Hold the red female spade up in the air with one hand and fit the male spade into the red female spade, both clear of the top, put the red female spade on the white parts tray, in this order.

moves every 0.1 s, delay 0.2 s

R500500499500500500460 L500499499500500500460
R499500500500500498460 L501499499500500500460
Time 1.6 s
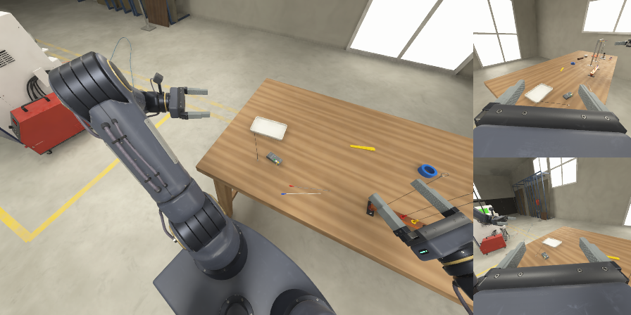C555 R587592292471507595596502529110e569532193 L474605383598513515515504401110e438546319

R496502503500499496460 L501500498500500500460
R493504507500498492500 L502501497500500501500
R490506510500497488460 L503502496500501502460
R488507512501496484460 L504502495500501502460
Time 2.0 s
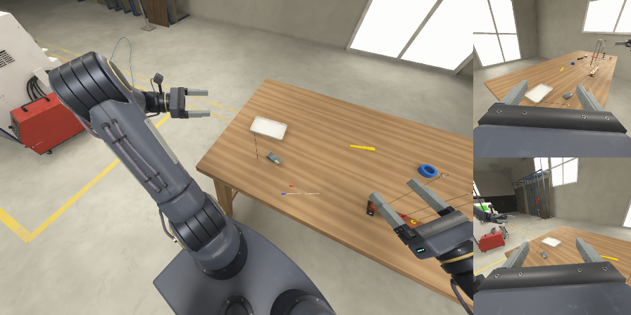C555 R586592293470508595595499530089e569532193 L474605383598513515515504401092e438546319

R486507514501496482460 L504503494500501502460
R486508515500496481473 L505504493500501502470
R485509515500496481500 L506505492500501503500
R485509515500496481500 L507506491500501503500
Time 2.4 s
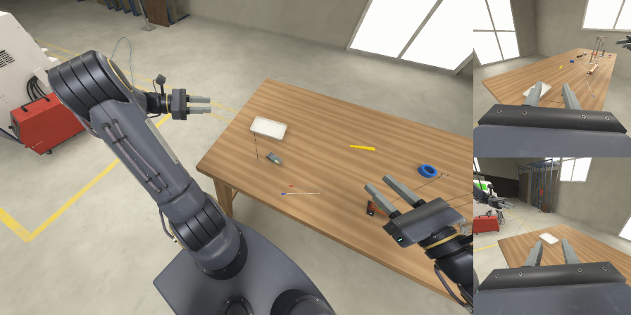C555 R580595299468515593591477535031e571532195 L476606382598516514513505401034e438545318

R486508515500496481500 L508506490500501504500
R486508515500495481500 L509507489500501504500
R486508515500495481500 L510507488500502505500
R487508515501496482500 L510508487500502505500
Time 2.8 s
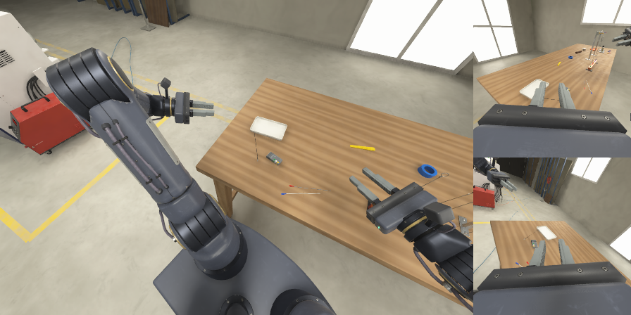C555 R574599306467524591578453541026e574533197 L479609378597521513512505401026e440544317

R487508515501496482500 L510508487500502505500
R486508514500496482500 L510509488500502505500
R486508514500496481500 L510509488500502505500
R486509515500496481500 L510508488500501504500
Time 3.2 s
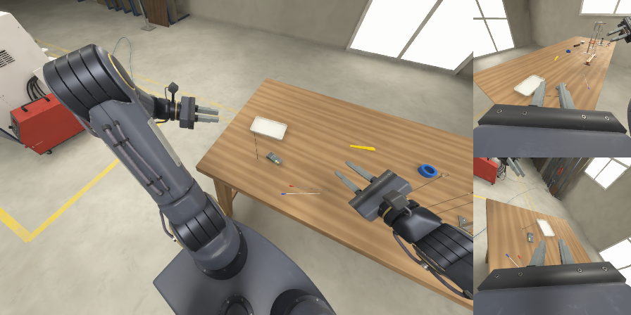C555 R569603313469532589560434545026e577533201 L483613373596528510509506401026e442541314

R487508515500496481500 L509506489500501504500
R487508515501496481500 L508506489500501504500
R487508515501496481500 L508506490500502504500
R487509515500495481500 L507506491500502503500
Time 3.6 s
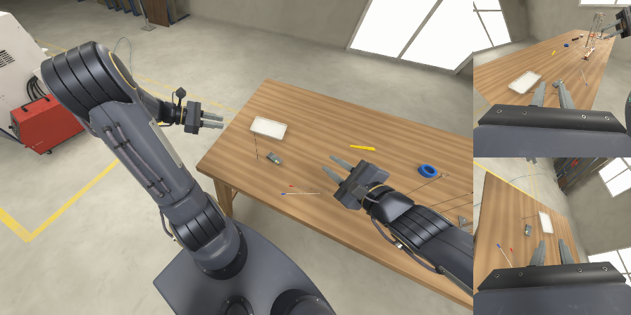C555 R563606320474541588537421548026e580533207 L487616369594534508506506400026e444540312

R487508515500495481500 L506505492500501503500
R486508515500495482500 L505504492500501503500
R486509515500494482500 L505504492500501503500
R487511515499492482500 L505504493
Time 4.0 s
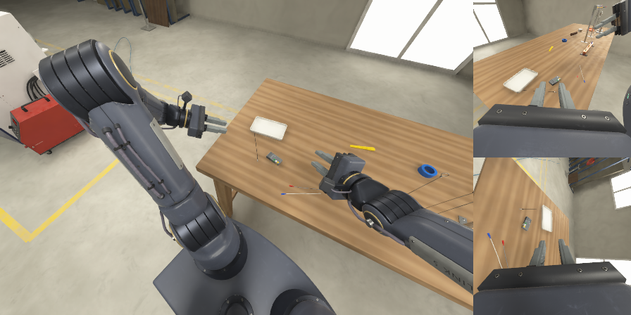C555 R557610327480547586512414549026e579532216 L490619366592538507504506400026e446538311

R486512515499491482500e476497527 L505503494500501502500
R486513515499490484500e475498526 L503502496
R485513515498489484500e480501525 L502501496500500501500
R486514514497489485500e487503524 L502501496500500501500
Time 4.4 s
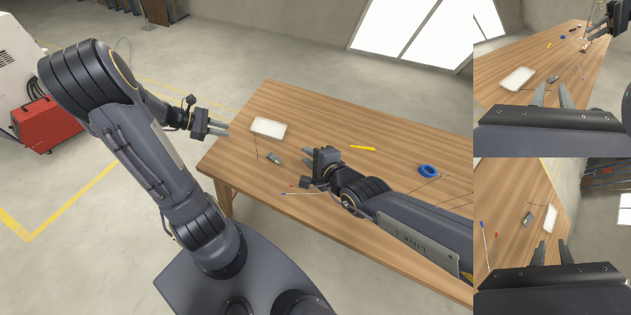C555 R551615334483553583484415550026e571531227 L492621363591541505503506400026e447538310

R486514514497489485500e490504524
R486514514498489485500e490505524 L501500498
R486514514498489485500
R486515514497488484500 L501499498
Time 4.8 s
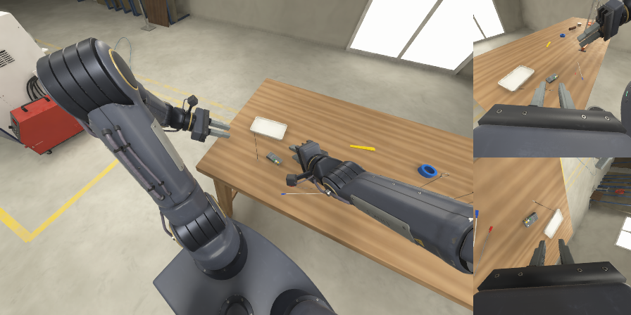C555 R546622341482560578458424549026e564532238 L492621363591542505503506400026e447537309

R486514515497488484500
R487514515498489485500
R487514514498489485500
R487514514497488485500
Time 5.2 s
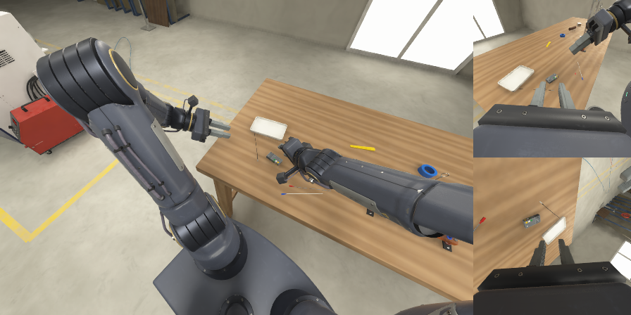C555 R540628347484567572434438543026e561535247 L493622362591542505503506400026e447537309

R487514514497488485500
R487514514498489485500
R486513514498489485500
R486513514498489485500
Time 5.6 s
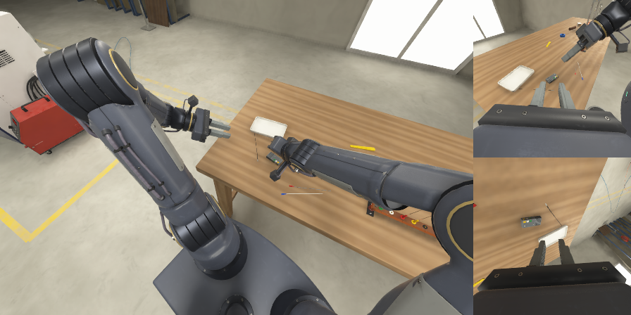C555 R534634354487573567416456532026e561540257 L493622362591542505503506400026e447537309

R488513515497489485500e492515522
R487515515497488484500e489517522
R486515515498488485500e489518522
R488523513498489486500
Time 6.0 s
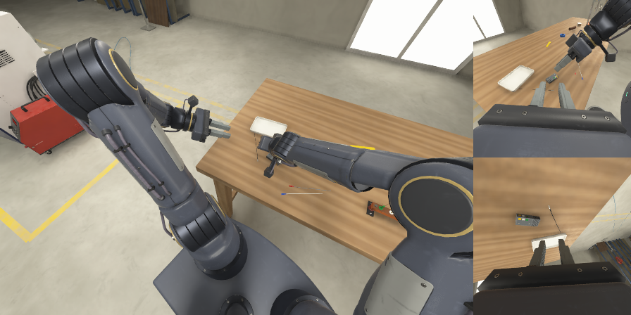C555 R529640361494578562404477519026e558546266 L493622362591542505503506400026e447537309

R489533512498491487500
R492540509499493490500
R496537504500496495500
R499529500e482514510
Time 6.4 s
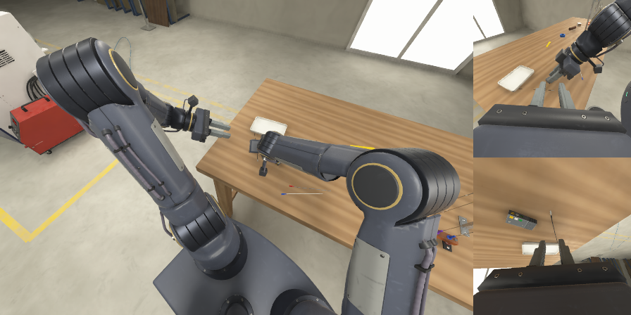C555 R524652367501581559400497505026e553554276 L493622362591542505503506400026e447537309

R500520499500500500500e485510506
R499510499e492506504
hold
hold
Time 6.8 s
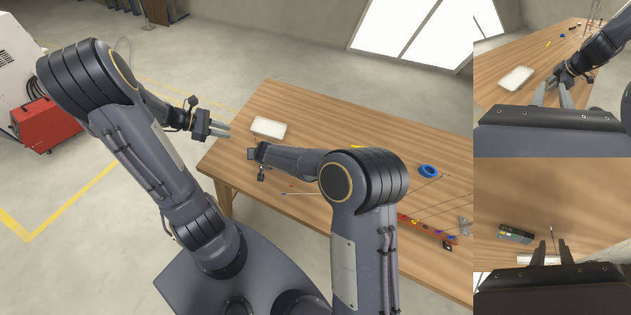C555 R523663368501581559400500502026e545561281 L493621362591542505503506400026e447537308

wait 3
R500499498
R500498497 L500498498
L500498497
hold
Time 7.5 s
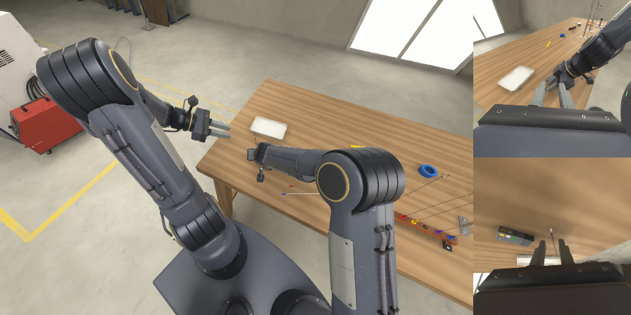C555 R523664367501581559400500503026e545561282 L493621362591542505503506400026e447537309

hold
R500499499500500500490
R500500500
R500502500
R500504500
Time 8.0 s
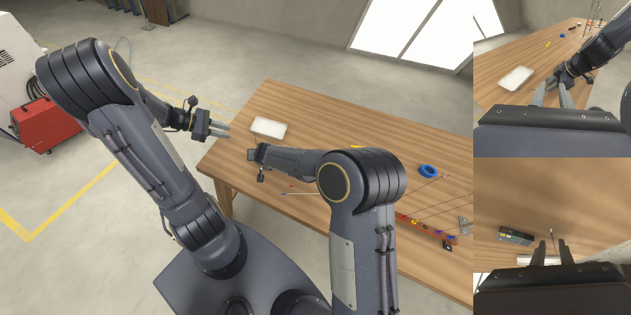C555 R523664367501581558400500503026e545561281 L493621362591542505503506400026e448537308

R500504500
R500504500
R500504500
R500504500
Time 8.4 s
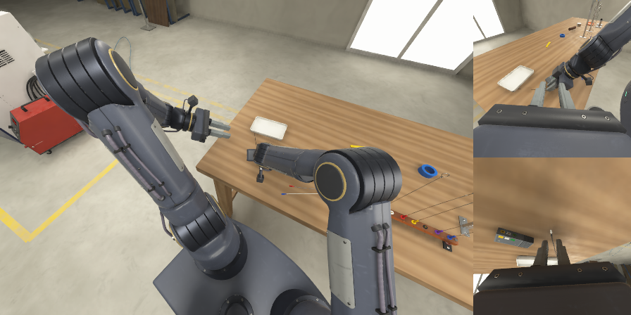C555 R523665368501581558400500503016e544562282 L493621362591542505503506400026e448537308

R500503499
R500502499
R500502498
R500502499
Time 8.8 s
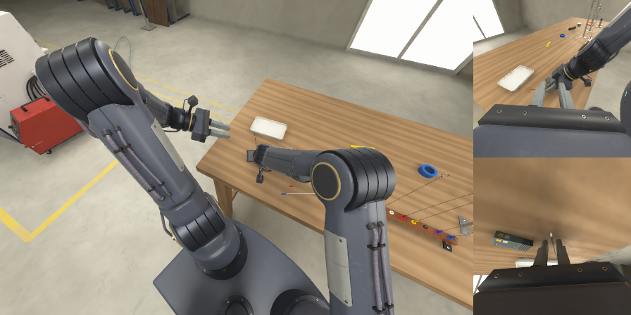C555 R523667368501581558400500503016e544563283 L493621362591542505503506400026e448537308

R500502499
R500502499
R500502498
R500503498
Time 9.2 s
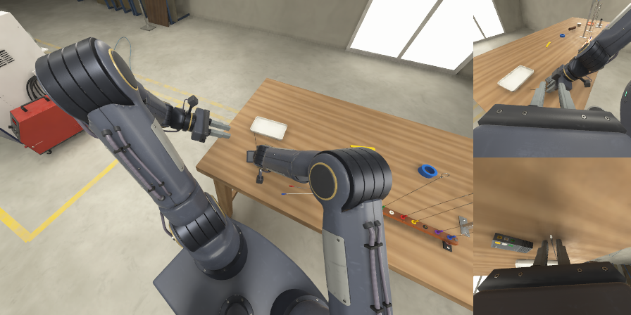C555 R523668368501581558400500503016e543564283 L493621362591542505503506400026e448537308

R500499499
hold
hold
hold
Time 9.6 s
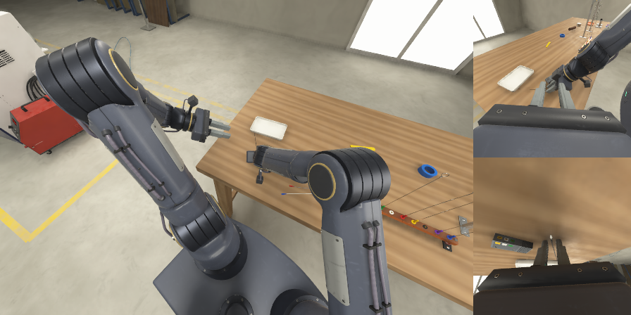C555 R523668368501581559400500503016e543564283 L493621362591542505503506400026e448537308

hold
hold
R500500498500500500484
hold
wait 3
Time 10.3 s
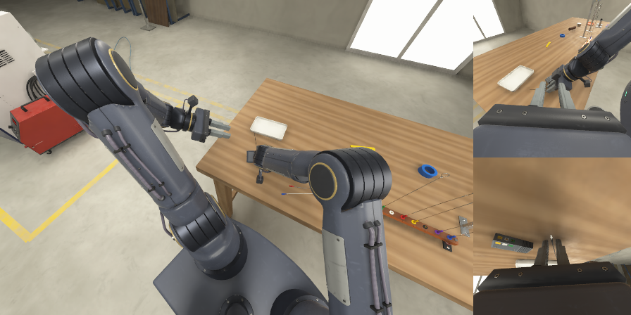C555 R523668368501581558400500503007e543564283 L493621362591542505503506400026e448537308

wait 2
R501492498501498499500
R501483496502496498500
R502467493503492497500
R503456490504489496500
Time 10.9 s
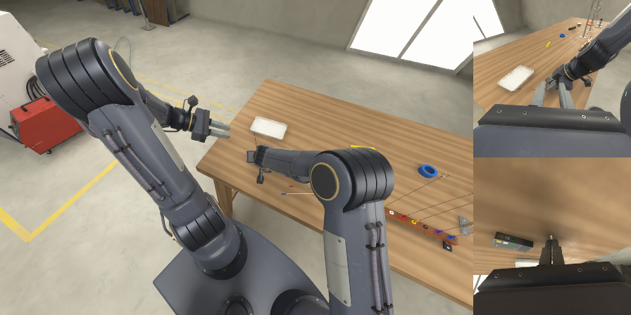C555 R523667368501581559400501501002e543563283 L493621362591542505503506400026e448537308

R506449487505487495500e523469473
R507448484506486494500
R508451480508484495500
R508459479509484496500
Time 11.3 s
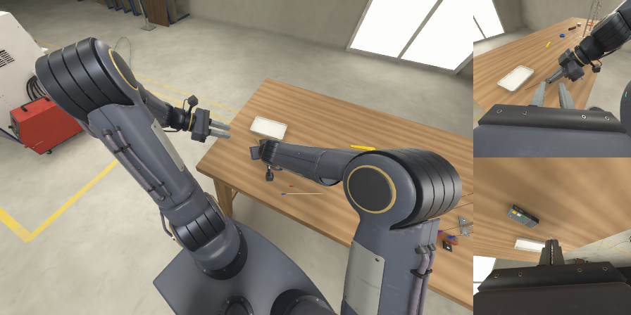C555 R525648363496577564401508485002e550553274 L493621362591542505503506400026e448537308

R508472480508486497500e497477469 L504500497500500501500
R505485481506489497500e469482473 L507502495500501502500
R505488483506491498500e455487476 L509503495500501502500
R506486483507491499500 L513504492500501503500
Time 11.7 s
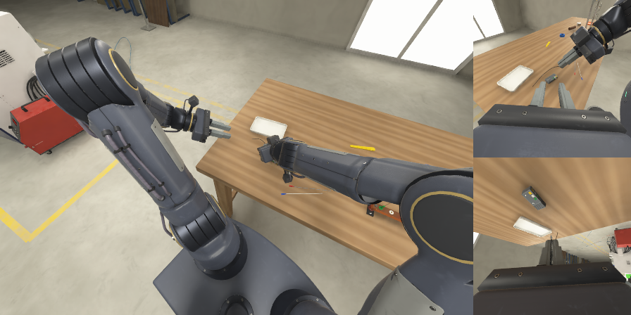C555 R528634356486570570407516466002e555541260 L494622361590543505502506400026e447537308

R509485478509489499500 L526508487500502506500
R511484472512486498500 L539513481500503509500
R511483470513485498500 L545516478500503511500
R512484469512484497500 L547517476500504512500
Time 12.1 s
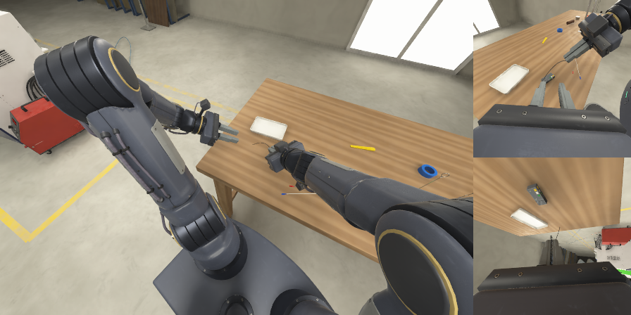C555 R531628347476562575414522454002e541536250 L502625358588548502499506400026e449536307

R512485467510484496500 L547517476500504511500
R513484464508483494500 L548517476500504511500
R515483461507483492500 L548517476500503512500
R516483459505484489500 L548517477500503512500
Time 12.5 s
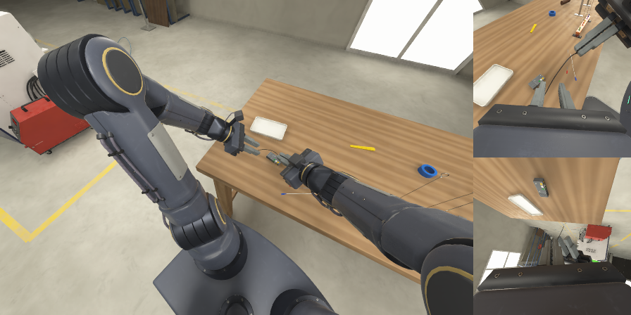C555 R536622334462551577428535441002e543532242 L522632348579561497493505400026e451535306

R517485459503486487500 L547516477500504511500
R517485459501487485500 L548517476500504511500
R517485459501487485500 L547518477500504511500e536509532
R517486462501488485500 L544521478500503510500e547509528
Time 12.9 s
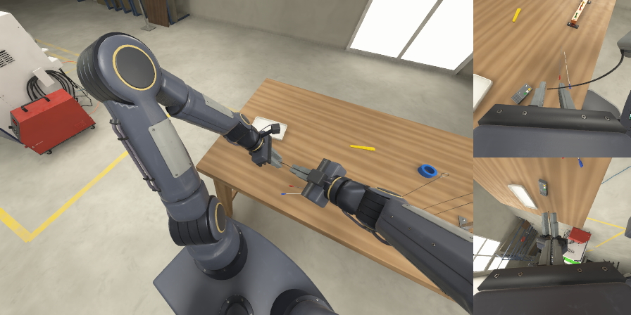C555 R542615318454553571449549430002e555528226 L541639339567574493486503401026e454538316

R515488467500490487500 L537530482499502509500
R512490475500493490500 L526537486500502507500
R509493483500495492500 L514539492500501504500
R505495490500497495500 L505532497
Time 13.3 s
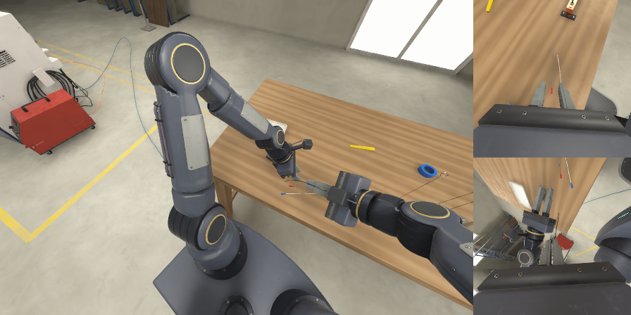C555 R548610303454561564471558424002e566530203 L558651331556582490482500402026e472542328

L500524500
L499513500
R500499500 L499505499
L499501499
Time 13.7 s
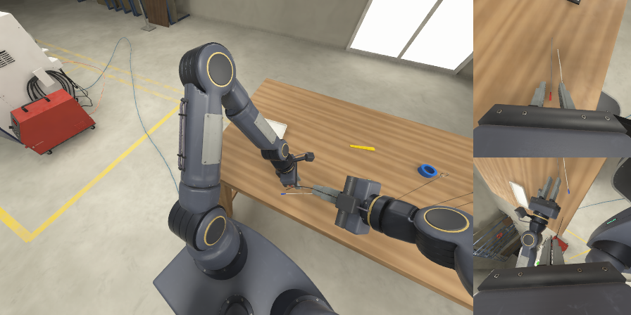C555 R550609300455564562477559423002e573533194 L561663330554584490481500402026e484550337

hold
hold
hold
hold
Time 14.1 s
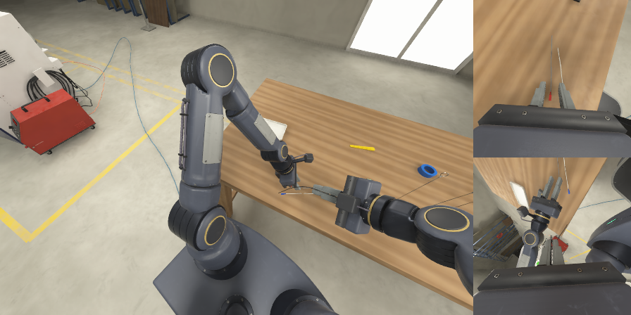C555 R550609300455564562477559423002e573533195 L561664330554584490481500402026e484551338

R498500499 L499499500
hold
L499500500
hold
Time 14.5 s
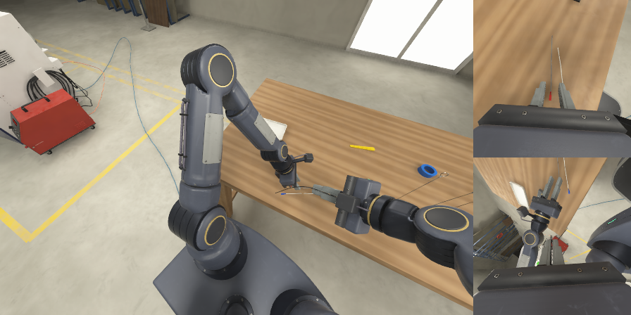C555 R550609300455564563477559423002e573533195 L560664330554584490481500402026e484551338

hold
hold
hold
hold
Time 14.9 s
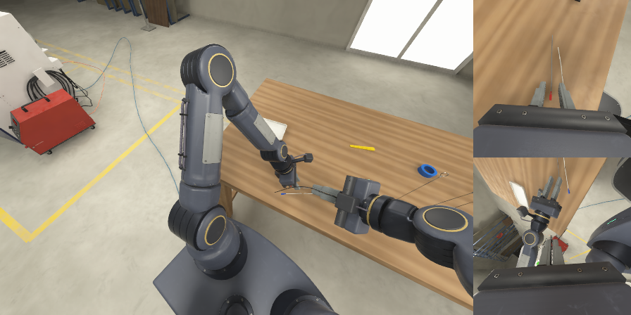C555 R550609300455564563477559423002e573533195 L560664330554584490481500402026e484551339

hold
L499500500500500500490
L499502500
L498504500
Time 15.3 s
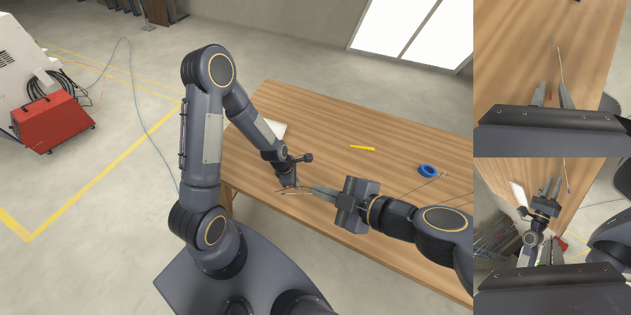C555 R550609300455564563477559423002e573533195 L560664330554584490481500402026e484551339

L498505500
L498506500
L498506500
L499505500
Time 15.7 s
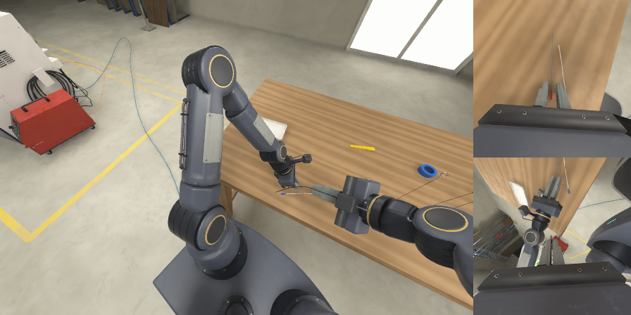C555 R550609300455564563477559423002e573533195 L560666330554584490481500402016e484552340

L499503499
L500502499
L500502499
L500502500
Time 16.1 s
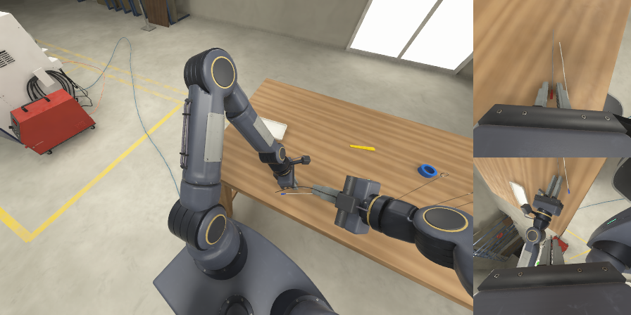C555 R550609300455564563477559423002e573533195 L560668330554584490481500402016e484554342

L499502500
L499499499
hold
hold
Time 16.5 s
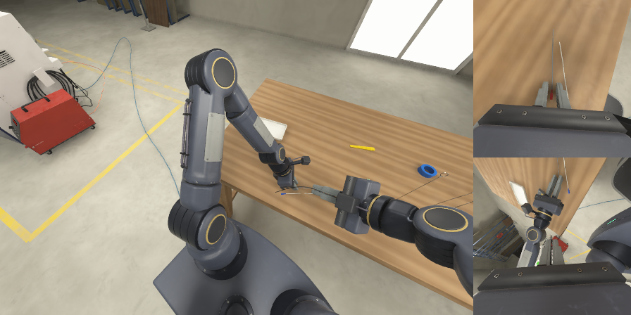C555 R550609300455564563477559423002e573533195 L560669331554583490481500402016e485555342

hold
hold
L500500500
L500500500500500500484
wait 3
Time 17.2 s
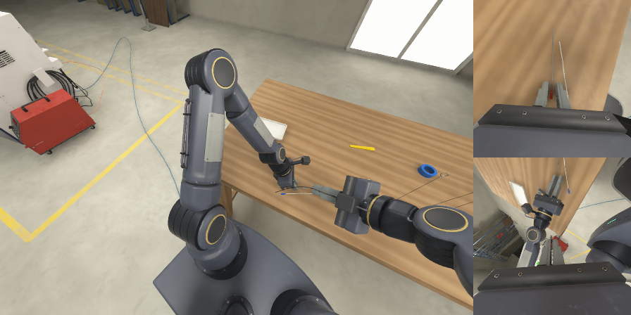C555 R550609300455564563477559423002e573533195 L560669330554584489481500402016e485555342

hold
hold
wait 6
Re504501499
hold
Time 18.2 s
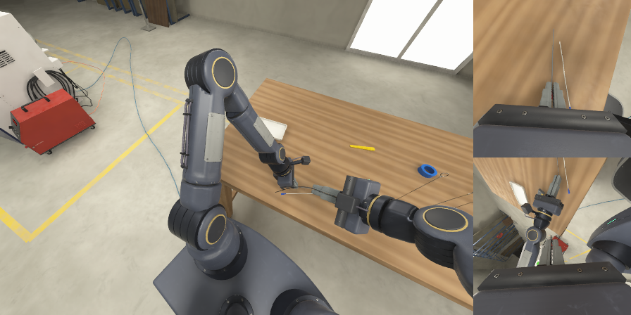C555 R550609300455564563477559423002e573533195 L560669330554584490481500402003e485555342

Re509503498
Re513505497
Re517507497
Re518507497
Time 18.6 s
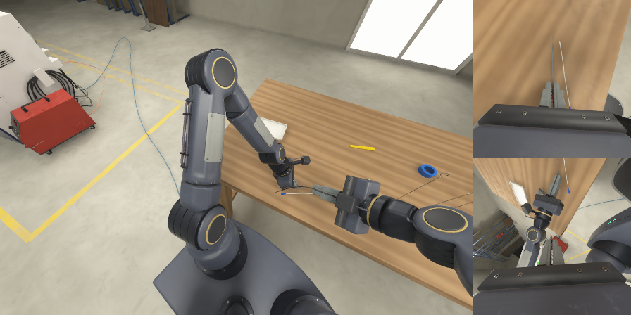C555 R550609300455564563477559423002e575534194 L560669330554584490481500402003e485555342

Re520509497
Re520509497
R499499500501500499500 L499496499499500499500
R499499501503500497500 L499489499497500498500
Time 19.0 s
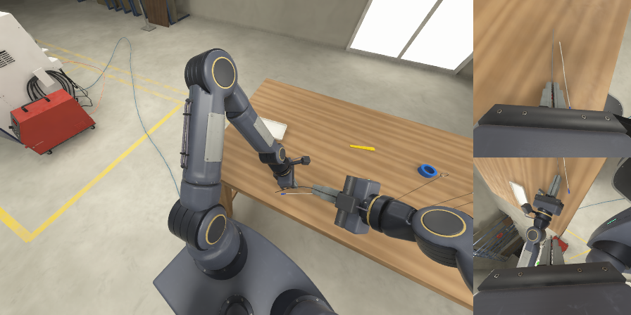C555 R550609300455564563477559423002e583537193 L560669330554584490481500402003e485555342

R498499503506500493500 L499476498494500497500
R497499505509501489500 L500462497490500496500
R497499506510501487500 L499452497487499494500
R497499507512501486500 L498448497485499493500
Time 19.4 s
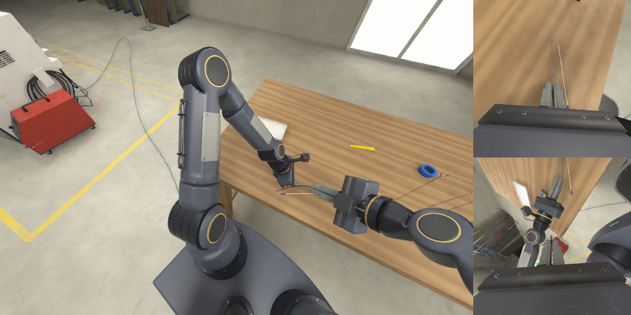C555 R550609301458563565480564426002e585538192 L559664330556582486481496402003e480553341

R497498508513501485500 L498449498484500492500
R497498508513501484500 L498452498483500491500
R497498508512501485500 L496459498482500491500
R497498508512501485500 L495465499482500491500e479505501
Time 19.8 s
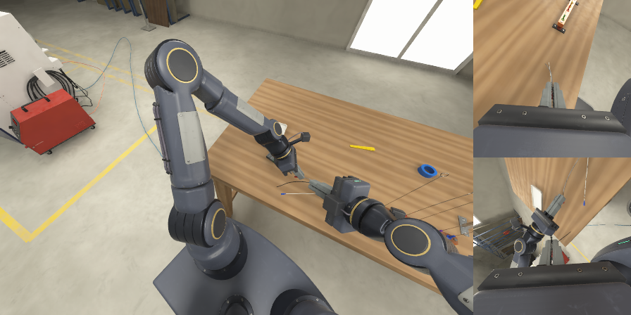C555 R549608304471559576493578437002e581536193 L559644329563572471481478404003e466548336

R497497508513501485500 L495470500482499491500e482508504
R495496508513500485500 L495474500482499492500e485510506
R495498507512496487500 L494476500482500492500
R493497507511490489500 L494477501483500492500
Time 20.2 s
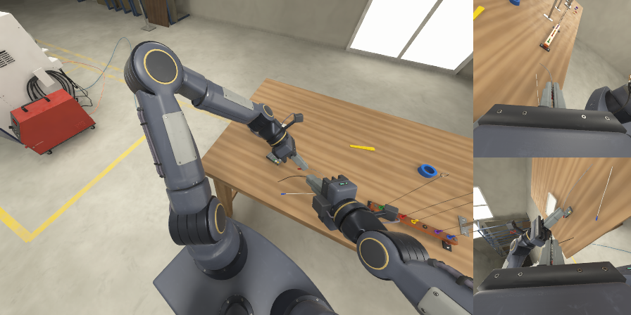C555 R548607308485549586511587452002e571532196 L557629329571555456478457412003e457549334

R493498505508485493500 L494478502483499492500
R492498504506483496500 L494478501483499492500
R492499503505481496500 L493477501483499491500
R491499502505480496500 L493477502483500491500
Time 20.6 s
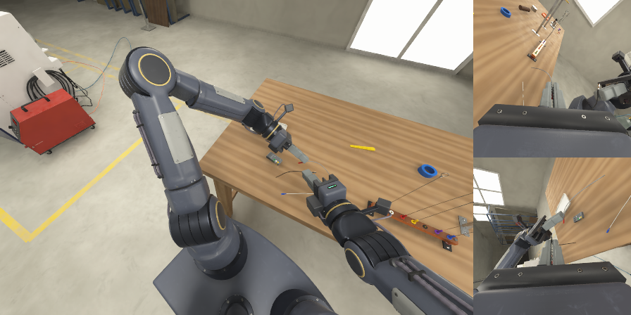C555 R545607311481538590530590468002e563529203 L555619330576534445473439425003e452553337

R491499501505480496500 L493477502483500491500
R492499501504481497500 L493477502483500492500
R492499502504481496500 L493477502483499492500
R492500502505481496500 L493476503483499492500
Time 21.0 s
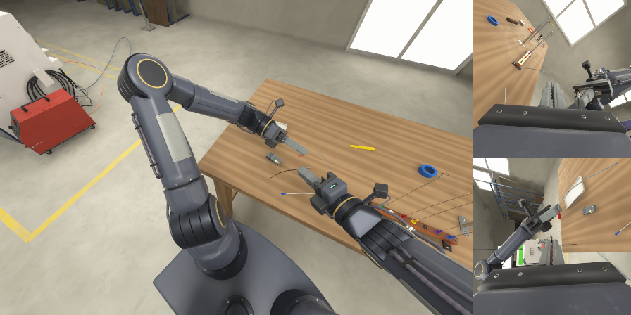C555 R542606313459534585541590484002e563528211 L552610331579511440466426442003e448557339

R492500501505480497500e492501533 L493477502483500492500e490513507
R493500500504481497500e494502532 L493478502483500492500
R494499501504481496500e496503530 L496481497485499493500
R495498502505482496500 L501485488489499495500
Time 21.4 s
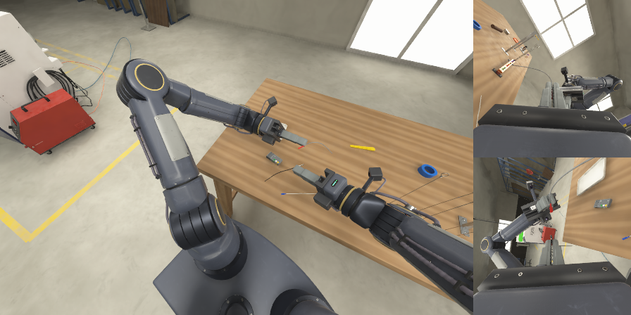C555 R539606314439531573547588502002e561528222 L549600333580487441458419460003e445561341

R498496505505484497500 L505490484493500497500
R504491510504487498500 L506495485
R508489513502492499500 L505499490
R508491511 L502500494
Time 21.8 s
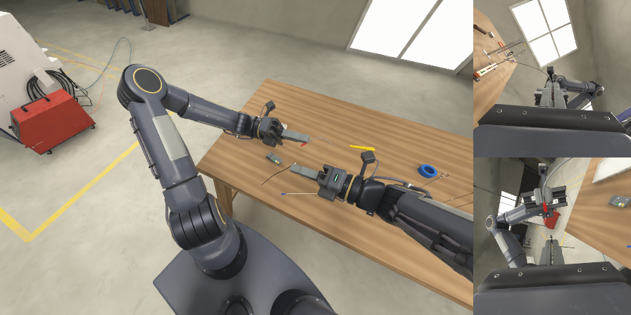C555 R537606315424531557549585520002e560530234 L549594329579471445452416474003e443564343

R506494506
hold
hold
R500499499
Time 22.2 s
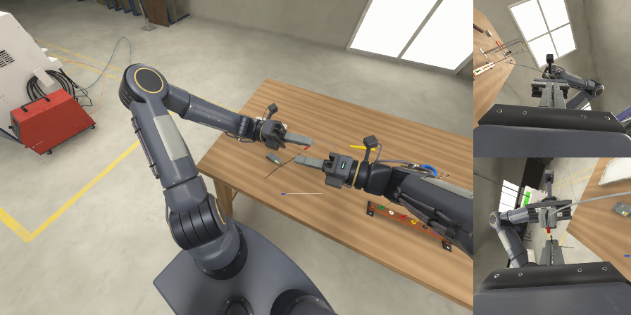C555 R540603320420531551548584524002e560531238 L550594327578471445451416475003e444564343

hold
hold
hold
R501499498 L501499498
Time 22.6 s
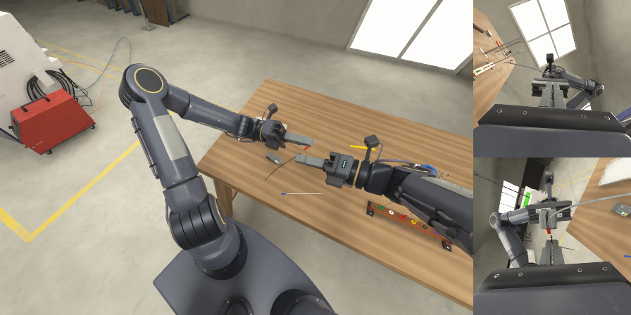C555 R540602320420531552548584524002e560531238 L550594327578471445451416475003e444564343

hold
hold
hold
hold
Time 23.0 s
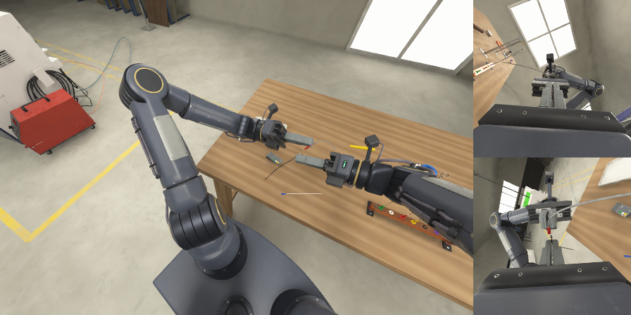C555 R540602320420531552548584524002e560531238 L550594327578471445451416475003e444564343

R499499499501501501500
R499498500501502502500
R499498500502503502500
R499498500502504502500
R499498499
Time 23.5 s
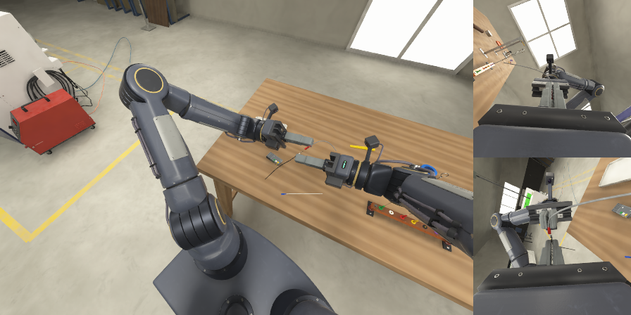C555 R540602320420530553548584524002e561531238 L550594327578471445451416475003e444564343

R500498499
R501499499
R502498499
R502498499
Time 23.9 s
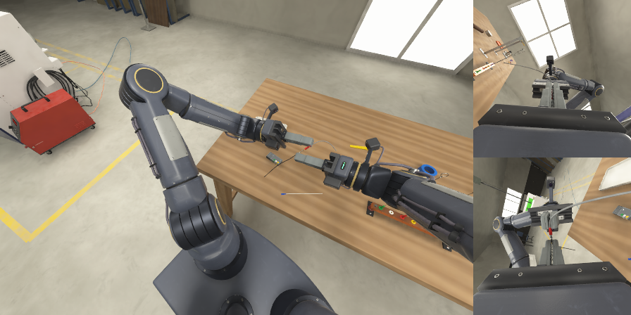C555 R540601321422527556547585524002e561531237 L550594327578471445451416475003e444564343

R502498500
R503498500
R503498500
hold
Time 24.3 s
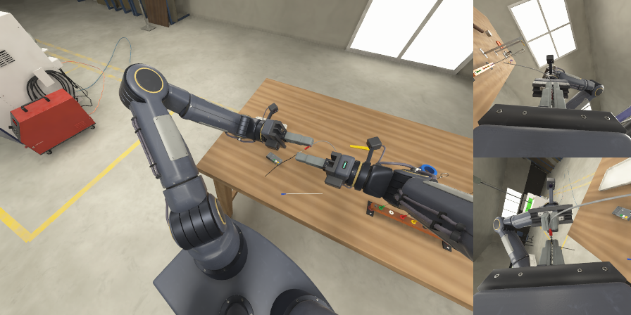C555 R540601321422527556547585524002e561531237 L550594327578471445451416475003e444564343

hold
R502497500
R503497500
R505496500
R506496501
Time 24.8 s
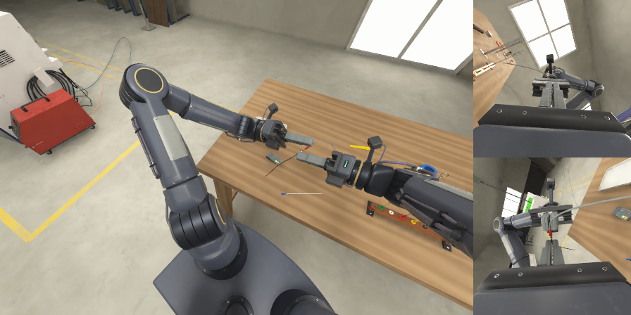C555 R541601321422528556547585524002e561531237 L551594327579471445451416475003e444564343

R506496501
R507495501
R507495502
R508495502
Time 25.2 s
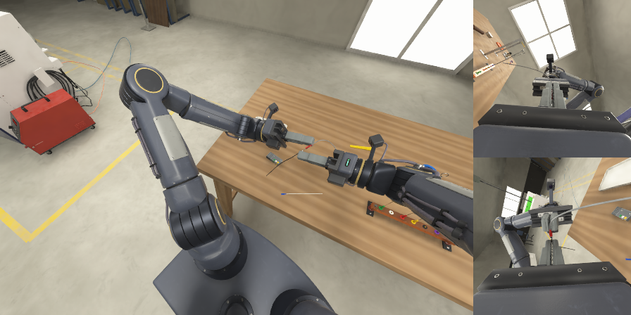C555 R541600322421528555547585524002e561531238 L551594327579471446451416475003e444564343

R508495502
R508494502
R508495501
hold
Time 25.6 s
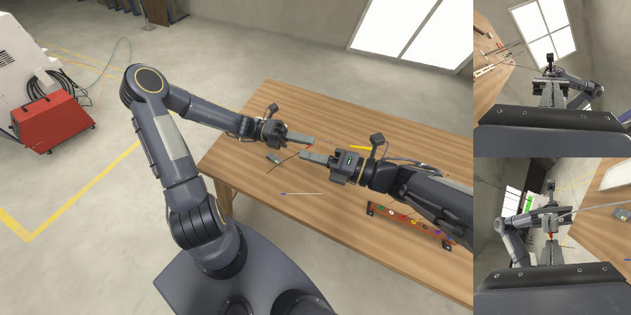C555 R542600322421528554547585524002e561531238 L551593327579470446451416475003e444564343

hold
hold
R506496501
R507495501
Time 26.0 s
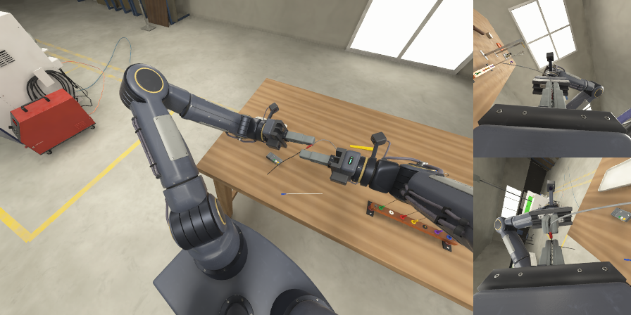C555 R543600322421528554547585524002e562531238 L551593327579470446451416475003e444564343

R508494502
hold
hold
hold
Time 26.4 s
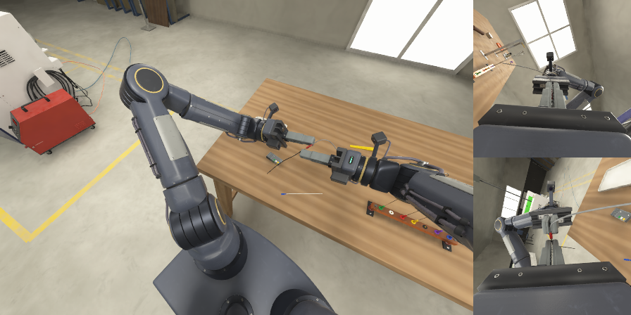C555 R543599322421528554547585524003e562531238 L551593327579470446451416475003e444564343

R507495501
R508495501
hold
R506496501
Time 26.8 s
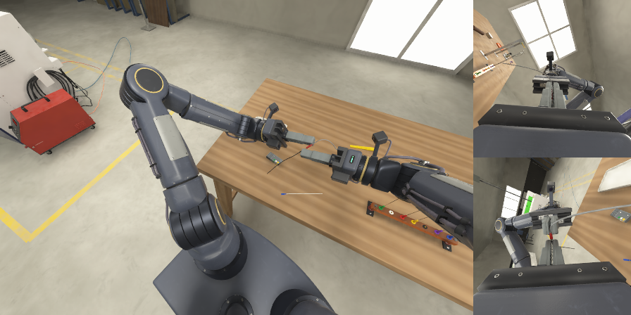C555 R544599323421528554547585524002e562531238 L551593327579470446451416475003e444564343

hold
hold
hold
hold
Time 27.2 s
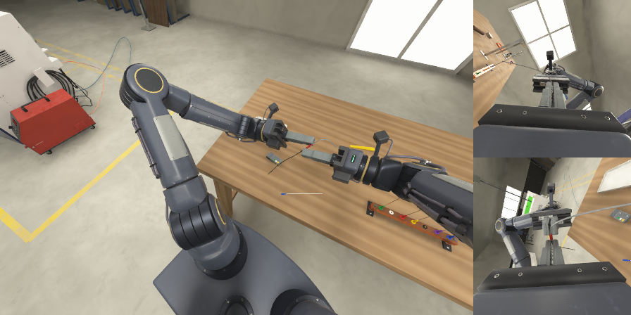C555 R544599323421528554547585524002e562532238 L551593328579470446451416475003e444564343

hold
R503497499
R501499499
R499500498
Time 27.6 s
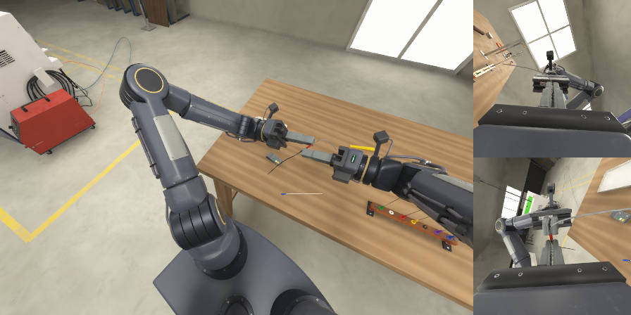C555 R544599323421528554547585524002e562532238 L551593328579470446451416475003e444564343

R498501498
R498501497
R498501497
hold
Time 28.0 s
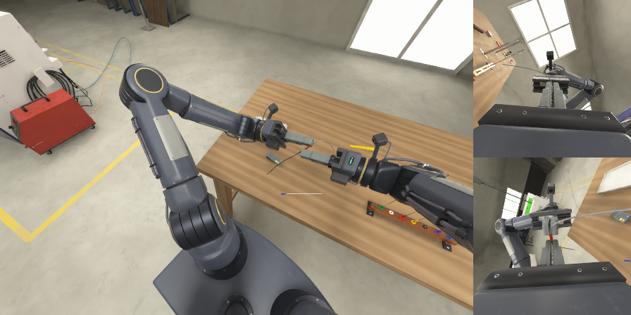C555 R543599322422527556547585524002e562531237 L550594327578471445451416475003e444564343

R498500498
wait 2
R500499498 L501499499
R501499499500499500523
hold
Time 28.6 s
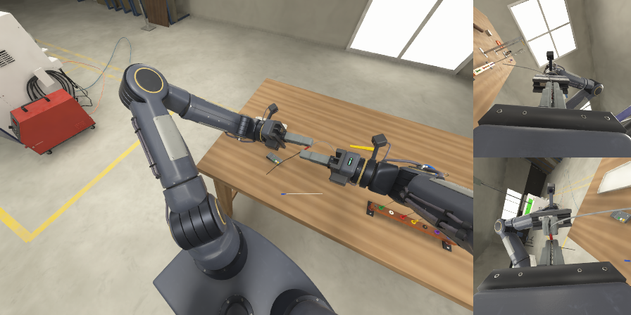C555 R543600322422527557547585524002e562531237 L550594327578471445451416475003e444564343

hold
hold
hold
hold
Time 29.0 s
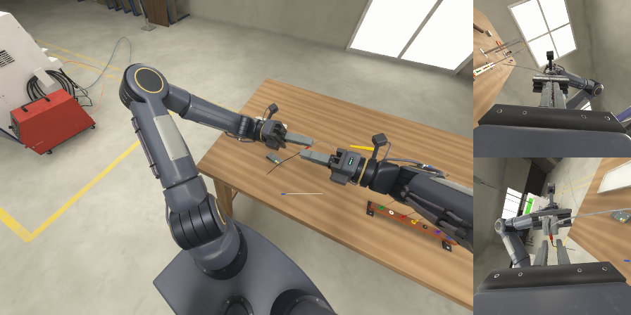C555 R543599322422527556547585524023e562531237 L550594327578471445451416475003e444564343

R501499497e496500500 L500499500
R503499492 L497499505
R507499485 L494500513501500500500
R516497474 L492505525505499503500
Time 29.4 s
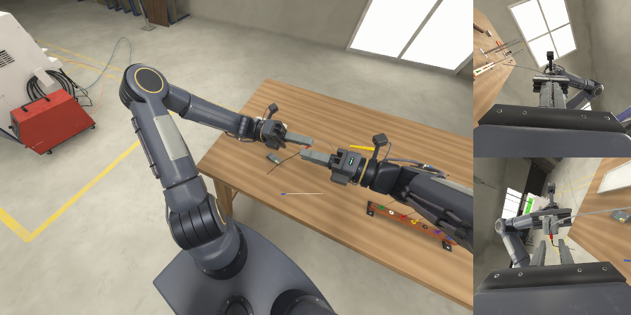C555 R543599322422527556547585524025e561531237 L550594327578471445451416475003e444564343

R524495466 L492510534509498506500
R525494465 L493514536512497509500
R522495470 L496517535514496510500
R517497478 L497518534516495511500
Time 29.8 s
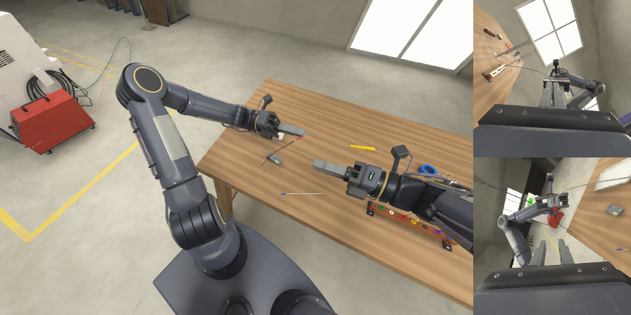C555 R551598311422527556547585524025e565530230 L547597339581480444457416467003e443563342

R511498485 L496518535516495511500
R505498492 L495518536516496511500
L495518536516496511500
R500499499 L496518535516496511500
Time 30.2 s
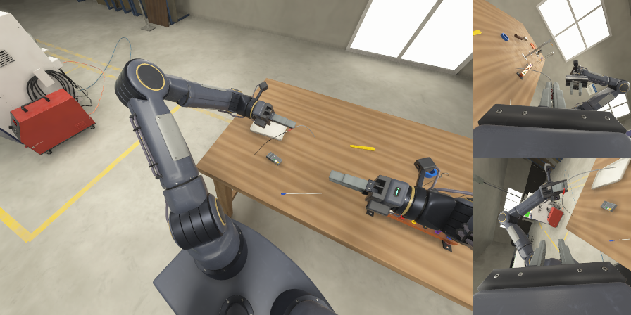C555 R557597303422527556547585524025e568530222 L545605354585505448472420446003e445560341

L496518536517495512500
L495518536516496511500
L495518537516496511500e507501504
L495518537516496511500e507502505
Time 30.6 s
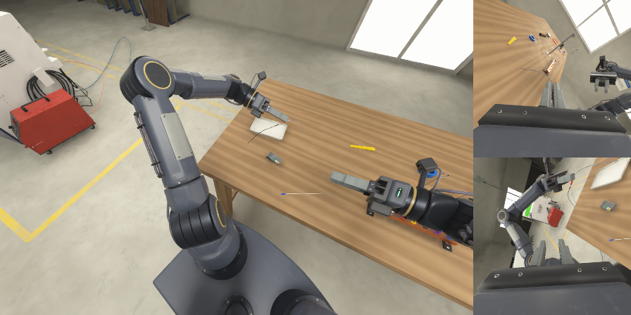C555 R557597303422527556547585524025e568530222 L544613370585530457488432428003e449559341

L495517536516495511500
L494517537516495511500
L494517537516496511500
L495520536516496511500
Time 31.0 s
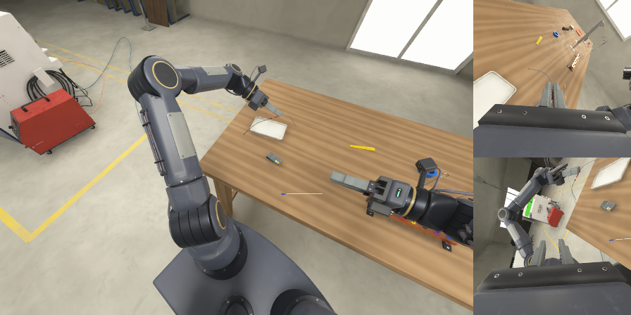C555 R557597303422527556547585524025e568530222 L542621386581551471501449414003e452560343

L496525536517495512500
L498533532516495511500
L501541528515496510500
L503542520512497508500
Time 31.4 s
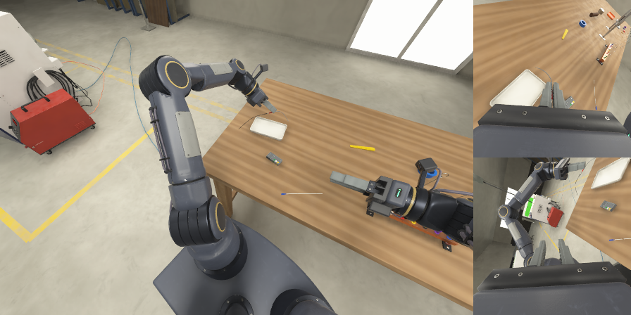C555 R557597303422527556547585524025e568530222 L540630401573568490513472405003e457561345

L505542514510497507500
L506539508508497505500e509515511
Re497500502 L506538505507498505500e508516511
L506538504506499504500
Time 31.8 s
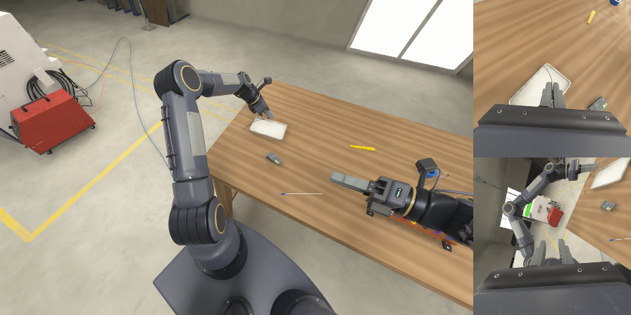C555 R557597303422527556547585524025e568530222 L541648410565576504519489402003e463565350

L505533504505499504500
L504526503504498503500
L503516502503499502500
L501507500
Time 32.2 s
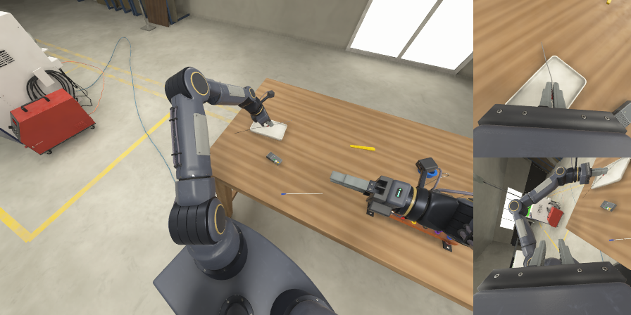C555 R557597303422527556547585524025e568529222 L544663412560579511521498402003e466572354

hold
L500499499
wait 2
L500500499
L500501499
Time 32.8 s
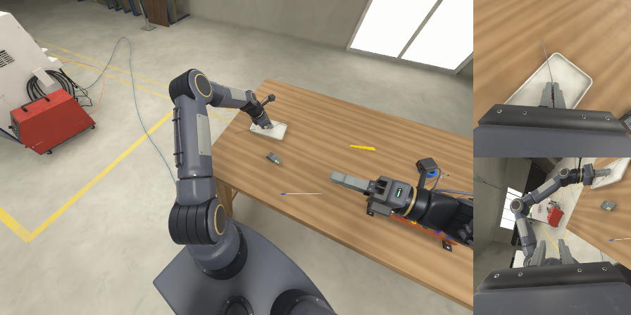C555 R557597303422527556547585524025e568529222 L544666412559579513522500402003e468574356

L500502499
L500502499
L500502499
L500501499
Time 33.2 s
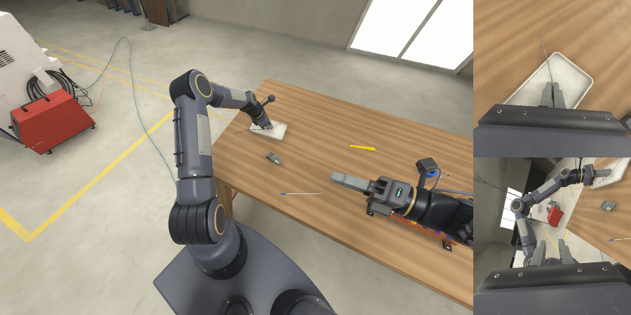C555 R557597303422527556547585524025e568530222 L544667412559579513522500402003e468574356

L500501499
L500499499
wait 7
L499498499500500500519
hold
hold
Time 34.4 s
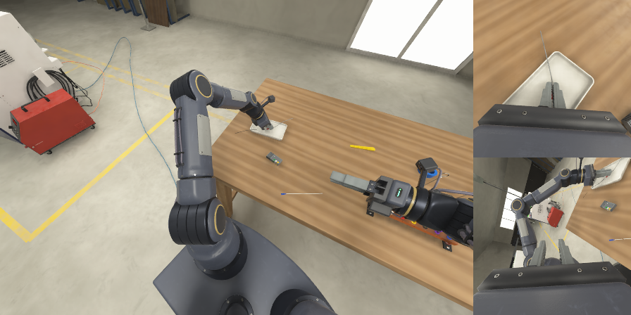C555 R557597303422527556547585524025e568529222 L544667413559579513522500402003e468575356

hold
hold
hold
hold
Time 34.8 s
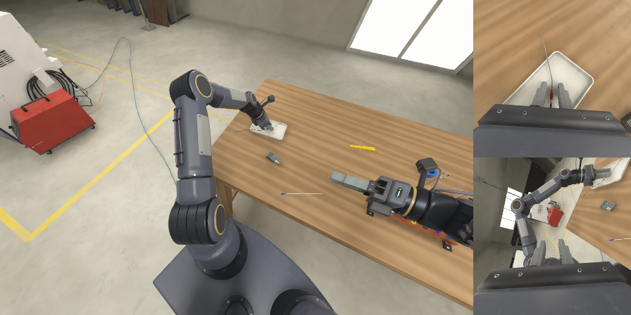C555 R557597303422527556547585524025e568529222 L544667413559579513522500402022e468575356

hold
L500498499
L498493498
L496486498
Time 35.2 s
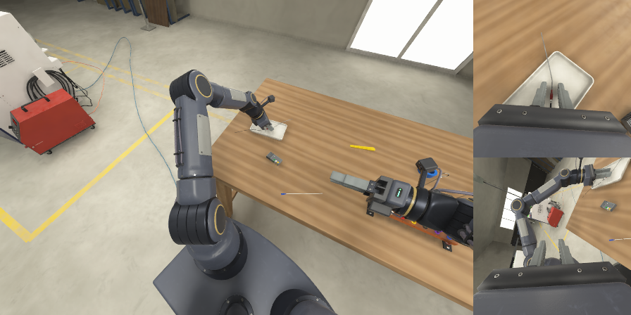C555 R557597303422527556547585524025e568530222 L544667413559579513522500402022e468575356

L491474497
L487465496
L485457495
L485457495
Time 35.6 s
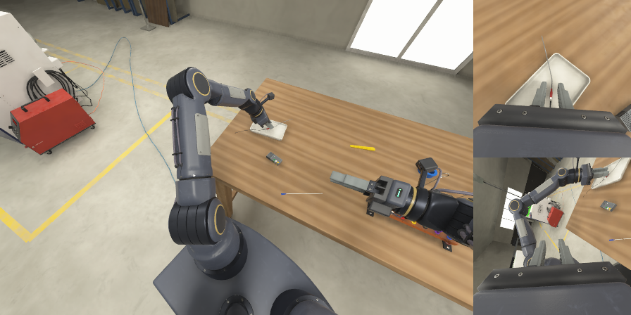C555 R557597303422527556547585524025e567529222 L542662412559579513522500402022e467571354

L487461495
L489468496
L492477497
L495486498
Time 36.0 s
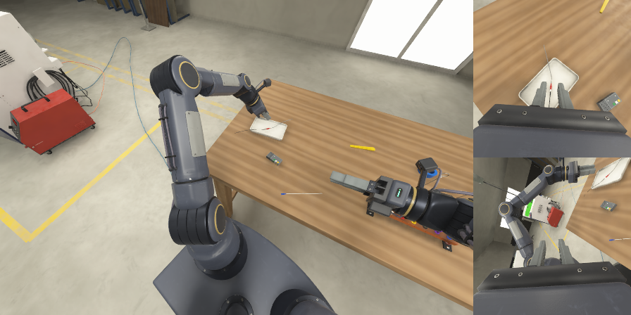C555 R557597303422527556547585525025e568530222 L536645411559579513522500402022e463560346

L497493499
L499497499
hold
hold
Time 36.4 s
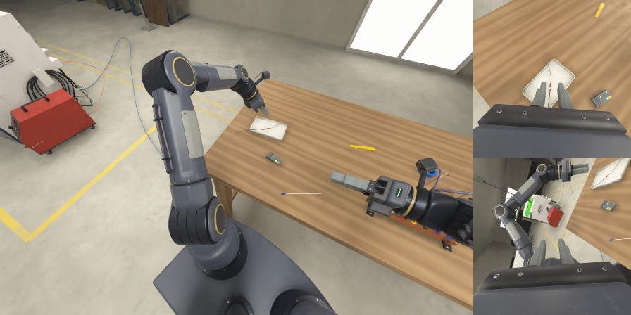C555 R557597303422527556547585524025e568530222 L534638410559579513522500402022e461557343

hold
hold
hold
hold
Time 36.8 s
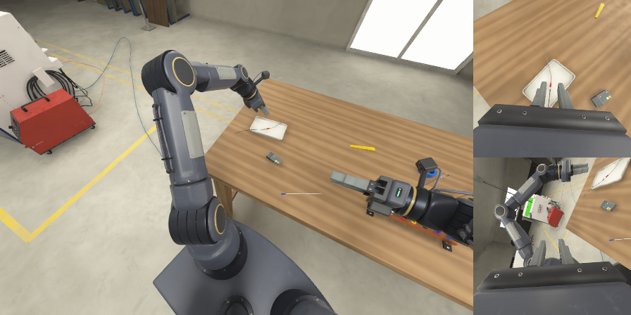C555 R557597303422527556547585524025e568530222 L534638410559579513522500402022e461557343

hold
hold
hold
hold
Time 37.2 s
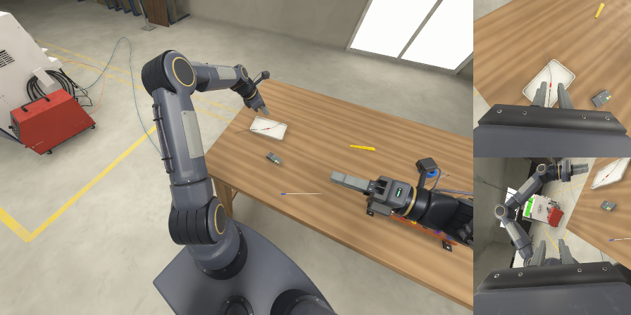C555 R557597303422527556547585524025e568530222 L534638410559579513522500402022e461557343

hold
hold
hold
hold
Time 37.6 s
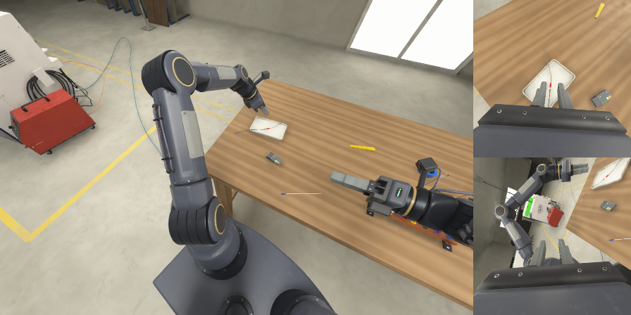C555 R557597303422527556547585524025e568530222 L534638410559579513522500402022e461557343

hold
hold
hold
hold
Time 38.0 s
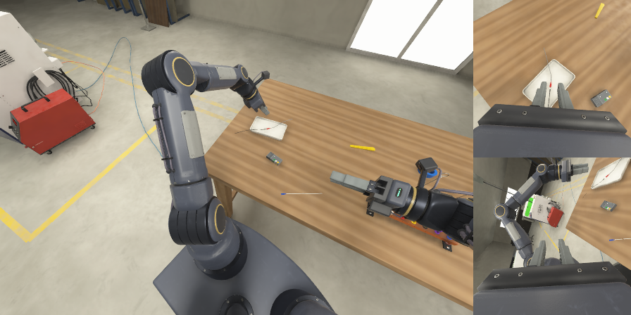C555 R557597303422527556547585524025e568530222 L534638410559579513522500402022e461557343

hold
hold
hold
hold
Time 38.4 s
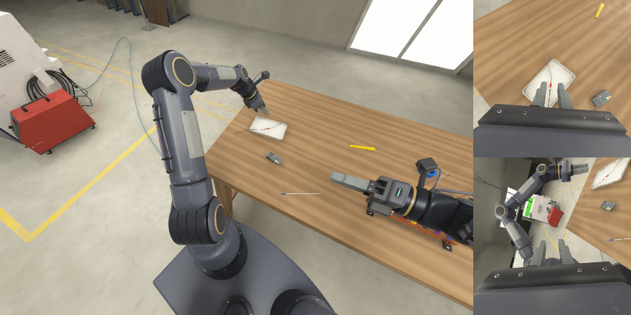C555 R557597303422527556547585524025e568530222 L534638410559579513522500402022e461557343

hold
hold
hold
hold
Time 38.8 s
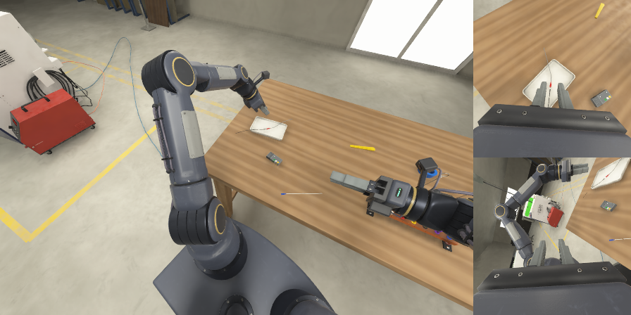C555 R557597303422527556547585524025e568530222 L534638410559579513522500402022e461557343

done
